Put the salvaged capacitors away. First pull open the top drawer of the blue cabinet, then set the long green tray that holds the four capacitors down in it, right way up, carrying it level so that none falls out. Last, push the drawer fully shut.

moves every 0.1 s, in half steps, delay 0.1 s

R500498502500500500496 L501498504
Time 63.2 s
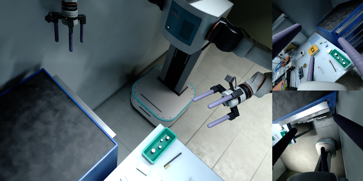C559 R439695424492591460403503525116e523598493 L579677335411518458466535587116e717698407

R500512490499498504500 L496506503502500498500
R501532469496494513493 L492518499503500493500
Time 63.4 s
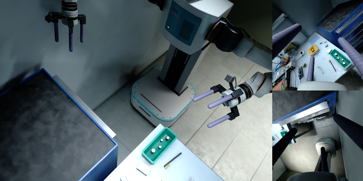C559 R439695423492591460403502525116e523598493 L579677335411518458466535587116e717698407

R502548451493490519500 L487532496506498489500
R504556440492490524496 L485542494508498486500
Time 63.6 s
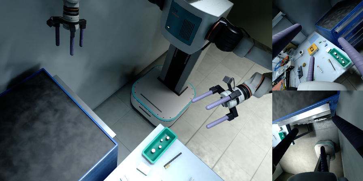C559 R439700419488590458403497522109e523599491 L578680335412521459467535588116e716697406

R508554440490490526500 L483546495509498484500
R512550443490490526496 L483550495509498482500
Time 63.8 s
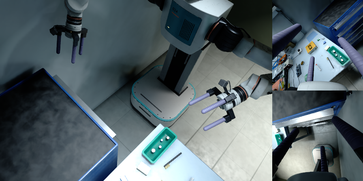C559 R440706411482587455402489518105e522601488 L576685334413528459469533589116e716695403

R517544446490490524500 L481552495509496480500
R519540448492490524497 L481554495511496480500
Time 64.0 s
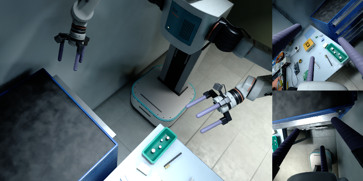C559 R441712405475584451403480515101e521602486 L574691333416535459470532590116e714693400

R522536450494492523500 L481554495511496482500
R526534449494492523496 L481554495509496482500
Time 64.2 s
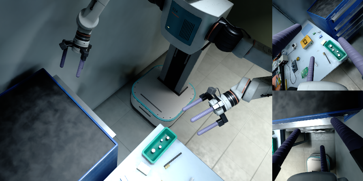C559 R443716399470580448405472512098e518603486 L572697332419543460471530591116e712691396

R526532451494492523500 L481554495509496480500
R526530453494494521496 L481552497509496480500
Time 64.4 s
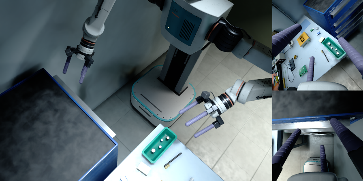C559 R446719394466577447407466510094e514604485 L570702331422548460472529591116e710689392

R526530453492494522500 L481554497509496482500
R529528454492494522497 L481554497509496482500
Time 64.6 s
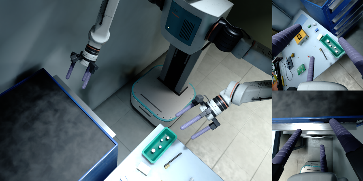C559 R449724387460572444410457509090e508607485 L568710330427557461473528592116e707687387

R529528458488494522500 L481554497509496480500
R529526458485492521496 L483554497509494480500
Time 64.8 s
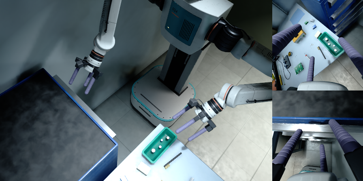C559 R452727382455567440414449508087e502611484 L565716329432563462473526593116e703686382

R526526463483492519500e455550473 L481554497509494482500
R525524467479494518496e464552468 L481554497509494482500
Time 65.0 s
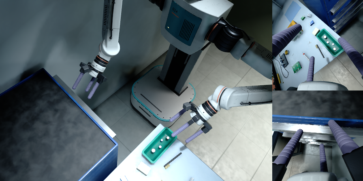C559 R455730379453562437417445508083e496616483 L564721329436567463473525593116e699684378

R526524473476494516500 L483554497509494482500
R523522480474492515497 L482554499509494480500
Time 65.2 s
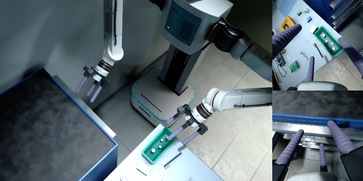C559 R458734374450551430422439511079e492621479 L561729328443574465473523593116e695683373

R520520486472492513500 L482552499507494481500
R517518493469494509500 L482552501507494483500
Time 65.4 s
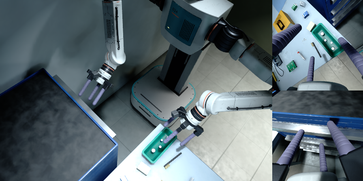C559 R461736372450542424425436515076e488627476 L559735327449579466472522594116e689682368

R514514498466496506500 L482554501507494483500
R511512504464496504500e483536483 L482552499507492481500e439502462
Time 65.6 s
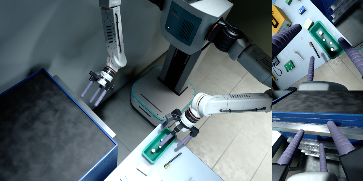C559 R463738371450531419426436521076e485633474 L557741327456584468472521594116e684682364

R508510511462498501500e479560473 L484548499507494483500
R507506515461502499500 L486544500507494485500
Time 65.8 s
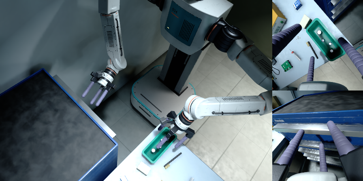C559 R464740371451520415426439528076e483639471 L555747327463587469471521593116e677682360

R501502518467504498500 L488534502504494487500e454504478
R501502518473504497500 L490530504502496489500
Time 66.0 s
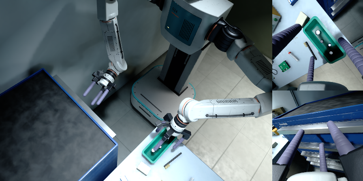C559 R464741373450509414426445537076e481645469 L554752326468590471470520593116e672681358

R502498512481502497500 L494518503503498493500
L498504502
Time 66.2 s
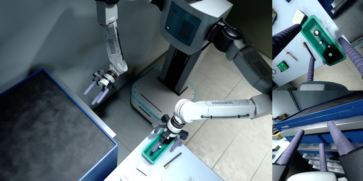C559 R465741374449502414425450543076e480650467 L552755326472592471469520593116e668682356

R501498504
hold
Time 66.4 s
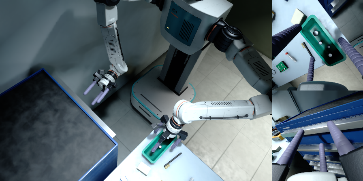C559 R465741374449500414425450544076e480651466 L553756326472592472469519593116e667682355

hold
hold
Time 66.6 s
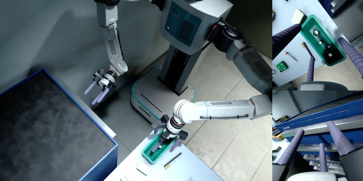C559 R465741374449500414425450544076e480651466 L553756326472592472469519593116e667682355

R498498502
R499498504 L499494504
R499496504
hold
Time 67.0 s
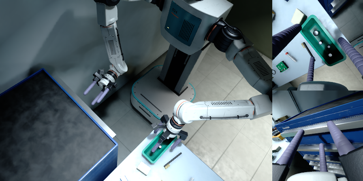C559 R464741374449500414425450544076e480651466 L552755326472592472469519593116e667682355

hold
R498498500 L500502502
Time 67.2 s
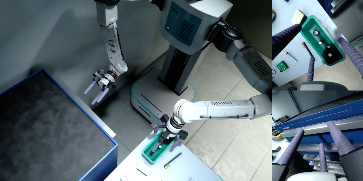C559 R464741375449500414425450544076e480651467 L552755327472592472469519593116e667682355

R488498490 L497516496500500498500
R478498477500502502500 L492532491
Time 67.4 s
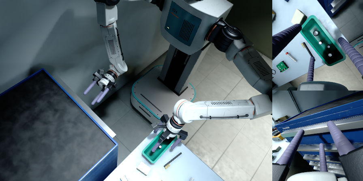C559 R464741374449500414425450544076e480651467 L552755327472592472469519593116e667682355

R471498473 L488538490
R471498473 L488538490
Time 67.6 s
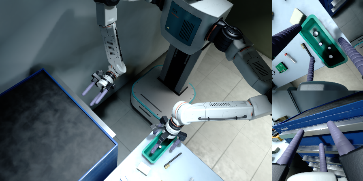C559 R462741372449500414426450544076e480652466 L552759325473592472469520593116e665683355

R476496480 L491532493
R483498487 L493522495
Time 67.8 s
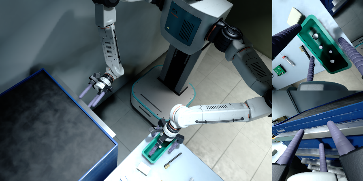C559 R458741368449500414426449544076e479653467 L550764324473592472469519593116e663684354

R491498493 L498510498498500500500
hold
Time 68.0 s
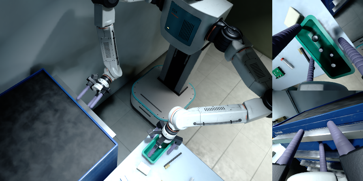C559 R456741366449500414426449544076e478654467 L549767323473592472469520593116e661685353

hold
R501496504498500500460 L500496502500500500464
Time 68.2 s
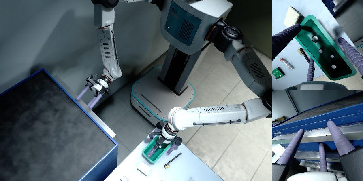C559 R456741366449500414426449544076e478654467 L549767323473592471469520593116e661685353

R501498504498500500460
R500500502500500500460
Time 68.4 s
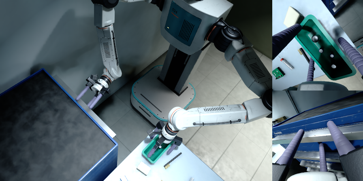C559 R456740366449500414426450545075e478654467 L549767323473592471469520593116e661685353

R500498502500500500460
R498496502500500500463
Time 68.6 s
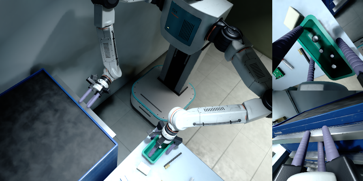C559 R456741366449500414426450545037e478654467 L549767323473592471469520593092e661685353

hold
R501496506 L499494504
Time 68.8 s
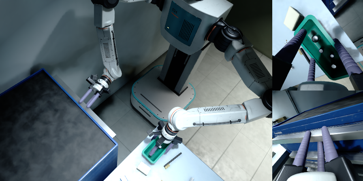C559 R456741366449500414426450545037e478654467 L549767323473592471469520593085e661685353

R513496516 L498480502
R528496532e507490495 L500460502
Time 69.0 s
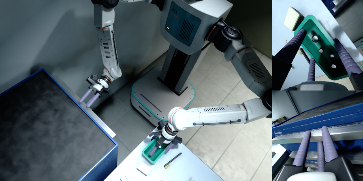C559 R456741366449500414426450545037e478654467 L549767323473592472469520593085e661685353

R547496551e513484492 L501440506e500488500
R567498572e515482491 L497422509e498486498
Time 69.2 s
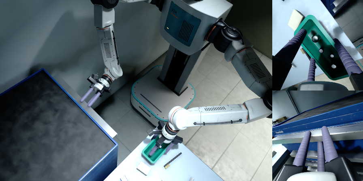C559 R458741368449499414426450545037e479653466 L549762322473592472469520593085e662683353

R577498582e518484489 L492410512
R575498582e522484486 L482406511
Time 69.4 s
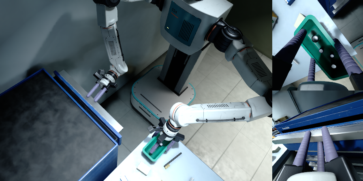C559 R467741377449499414426450545037e481651465 L548753323473592471469520593085e663682354

R574498578e525486481 L466410512
R574498578e532488474 L454414516
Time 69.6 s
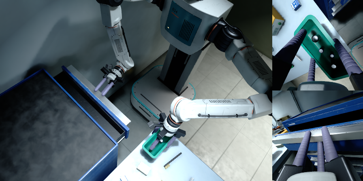C559 R475741386449499414426450545037e484649464 L546743324473592471469520593085e662679354

R577498580e541492467 L441424524
R579498584e554496458 L432438528
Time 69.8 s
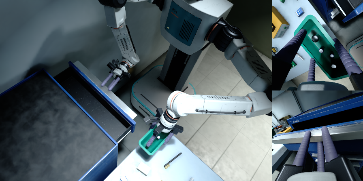C559 R483741394449499414426450545037e488648461 L540734326473592472469520593085e657675352

R577498582e568500450 L424454531
R572496577e562508457 L424468531
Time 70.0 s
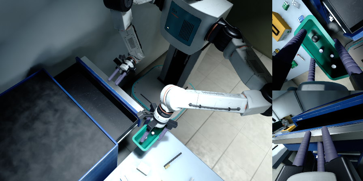C559 R491741403449499414426450545037e495647455 L532729328473592472469520593085e650672351

R560498565e543512468 L436480527
R545498549e538508475 L453486520
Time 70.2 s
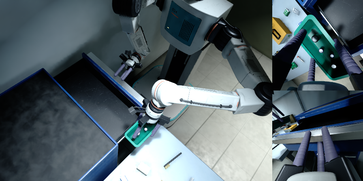C559 R499741410449498414426450545037e504648449 L524726331474592472469520593085e641670350

R525498528e513502492 L476492512
Re485498507
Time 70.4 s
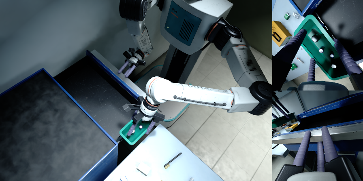C559 R502741414449499414426450545037e511650445 L519725333474592471469520593085e635669350

hold
L500498502
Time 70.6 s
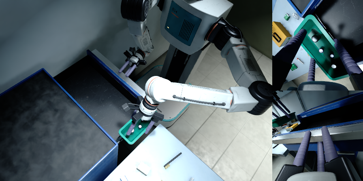C559 R503741415449499414426450545037e513650444 L519725333473592471469520593085e634669350

hold
L501496504
hold
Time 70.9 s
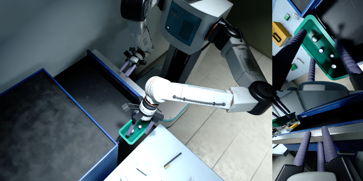C559 R503741415449499414426450545037e512650444 L519725333473592471469520593085e634669350

L503496504
hold
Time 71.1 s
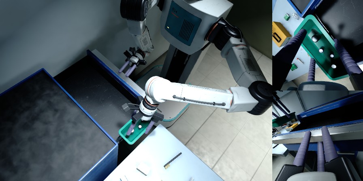C559 R503741415449499414426450545037e512650444 L519725333473592471469520593085e634669350

hold
hold
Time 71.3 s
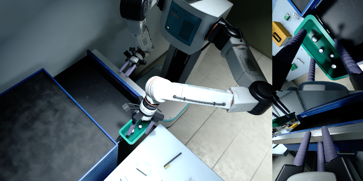C559 R503741415449499414426450545037e512650444 L519725333473592471469520593085e635669350

L480496524
L457498544
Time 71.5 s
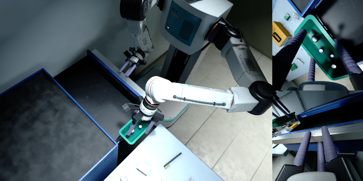C559 R503741415449499414426450545037e512650444 L519725333473592471469520593085e635669350

L440500561
L429504571
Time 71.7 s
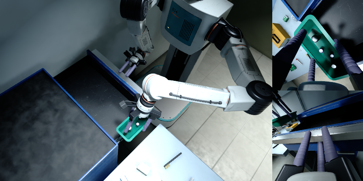C559 R503741415449499414426450545037e512650445 L515725337473592472469520593085e630668350

L427516573
L431534571
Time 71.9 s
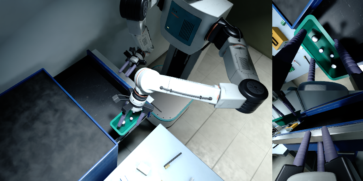C559 R503741415449499414426450545037e511650445 L507726345474592471469520593085e621667350

L443558559
L459578544
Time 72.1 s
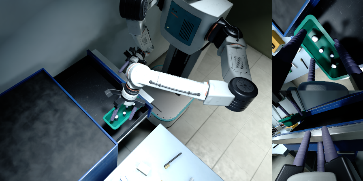C559 R503741415449499414426450545037e511650445 L499730352474592471469520593085e612668352

L476586526500502502500e466554504
L490582514e480554501
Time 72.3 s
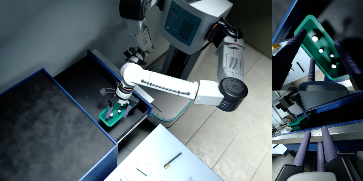C559 R503741415449499414426450545037e511650445 L494739357474592471469520593085e606671353

L497570509e490544500
L499556504e492538499
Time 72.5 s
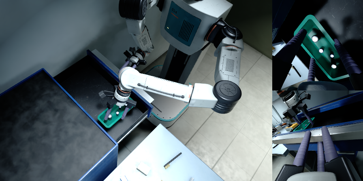C559 R503741415449500414426450545037e511650445 L493749358473592472470520593085e604677353

L501544504e494530499
L503534504500500500531
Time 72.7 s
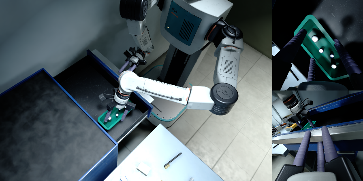C559 R503741415449499414426450545037e512650444 L492755359473592472470520593085e603681353

L500514502
hold
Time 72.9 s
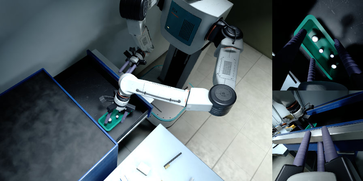C559 R503741415449499414426450545037e511650445 L492759359473592472470520593085e603683353

hold
hold
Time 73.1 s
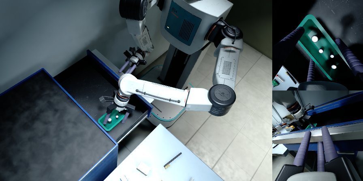C559 R503741415449499414426450545037e511650445 L492760359473592472470520593112e603684353

hold
hold
hold
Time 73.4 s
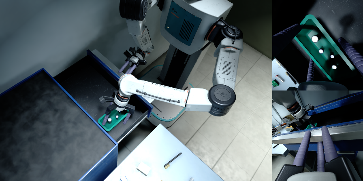C559 R503741415449499414426450545037e511650445 L492760359473592472470520593116e603684353

L502466502
L502430502
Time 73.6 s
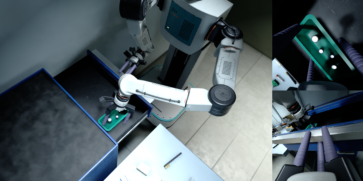C559 R503741415449499414426450545037e511650445 L492760359473592472470520593116e603684353

L502406502
R500496502 L506398499
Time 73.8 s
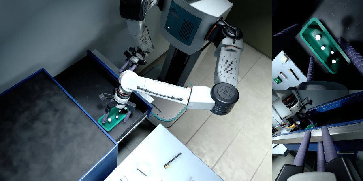C559 R503741415449499414426450545037e511650445 L493750359473592472470520593116e604680353

R488496488 L511394492
R471496471 L520396486
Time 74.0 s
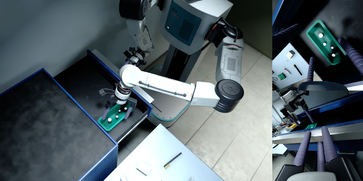C559 R503741415449500414426450545037e511650445 L493739358473592472470520593116e605674353

R449496450e410490554 L532406476
R436496436e415490559 L546420462
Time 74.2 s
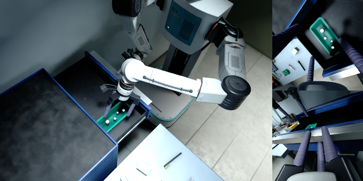C559 R499741410449500414426450544037e504649449 L496728357472592472470520593116e608668353

R431496431e423496558 L564438448
R431496431e436502552 L573454443
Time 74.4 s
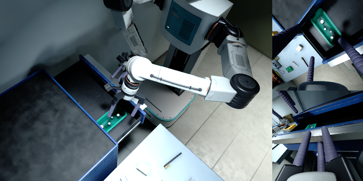C559 R491741403449500414426450544037e494648455 L502719352472592472470520593116e614664352

R431496429e449506543 L579468440
R431496429e461506533 L581478439
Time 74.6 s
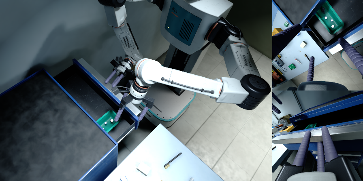C559 R484741395449501414426450544037e487648461 L510715345472592472470520593116e623662351

R431496429e470514524 L577484442
R433496430e476514516 L570490447
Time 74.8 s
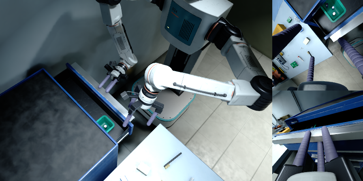C559 R476741387449501414426450544037e482649465 L519713338472592472470520593116e632662351

R438496436500498500500e484516511 L556496458
R443496441 L540496471
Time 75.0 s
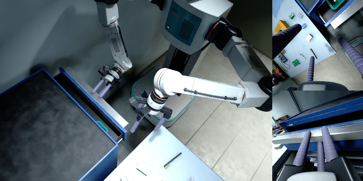C559 R470741381449501414426450544037e479650467 L525713334472592472470520593116e640663351

R453496451 L520496486
R463496460
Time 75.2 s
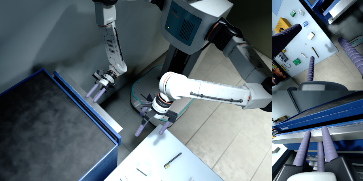C559 R462741372449501414425450544037e478652468 L530712330472592472470520593116e645664351

R471496471 L501498504
R480496477498498500539
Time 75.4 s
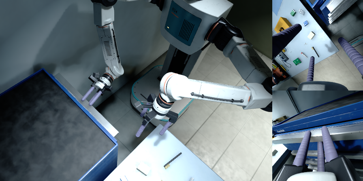C559 R458741368449501414425450544037e477654469 L530712329473592472470520593116e645664351

R492496491
hold
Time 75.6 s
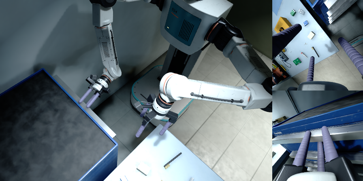C559 R456741366449500414425450544037e476655469 L530713329473592472470520593116e645664351

R500496500500500500500
hold
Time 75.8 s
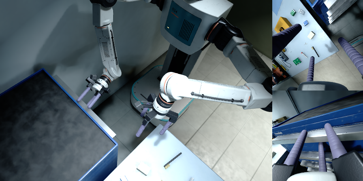C559 R456740366449500414425450544059e476655469 L530712330473592472470520593116e645664352

hold
R503498506 L500498502
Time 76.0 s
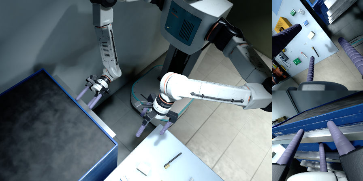C559 R456740365449501414425450544076e476655469 L530712330473592472470520593116e645664352

R518498521
R533498537500500500540
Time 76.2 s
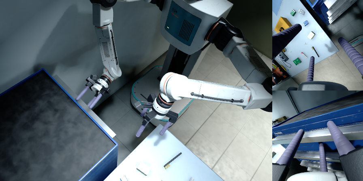C559 R457740366449500414425450544076e476655469 L530712329473592472470520593116e645664351

R543498547
R547498551e511488492
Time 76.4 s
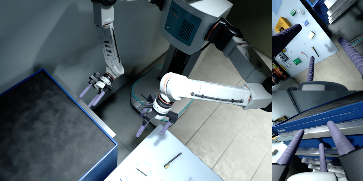C559 R461740371449501414425450544076e477653469 L530713329473592472470520593116e645664351

R542498545e512490490
R532498535
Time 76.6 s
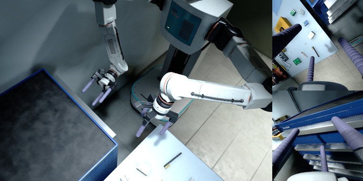C559 R466740376449501414425450544115e478652468 L530712329473592472470520593116e645664351

R518500519
R505498507
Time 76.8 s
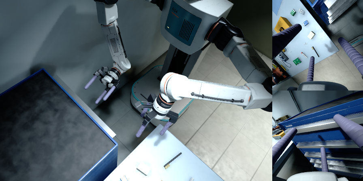C559 R469740379449501414425450544116e479650468 L531712329473592472470520593116e645664351

hold
hold
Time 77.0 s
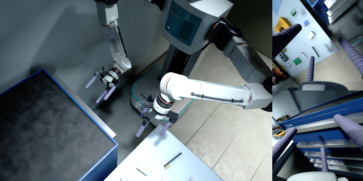C559 R469740379449501414425450544116e479650468 L530713329473592472470520593116e645664351

hold
hold
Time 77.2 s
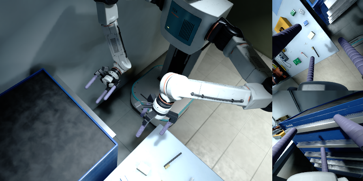C559 R469740379449501414425450544116e479650468 L530713329473592472470520593116e645664351

hold
hold
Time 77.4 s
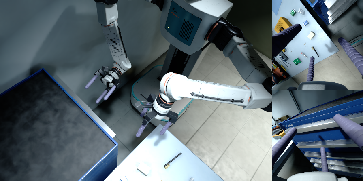C559 R469740379449501414425450544116e479650468 L530712329473592472470520593116e645664351

hold
hold
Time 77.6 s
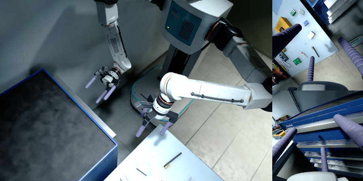C559 R469740379449501414425450544116e479650468 L530712329473592472470520593116e645664351

done
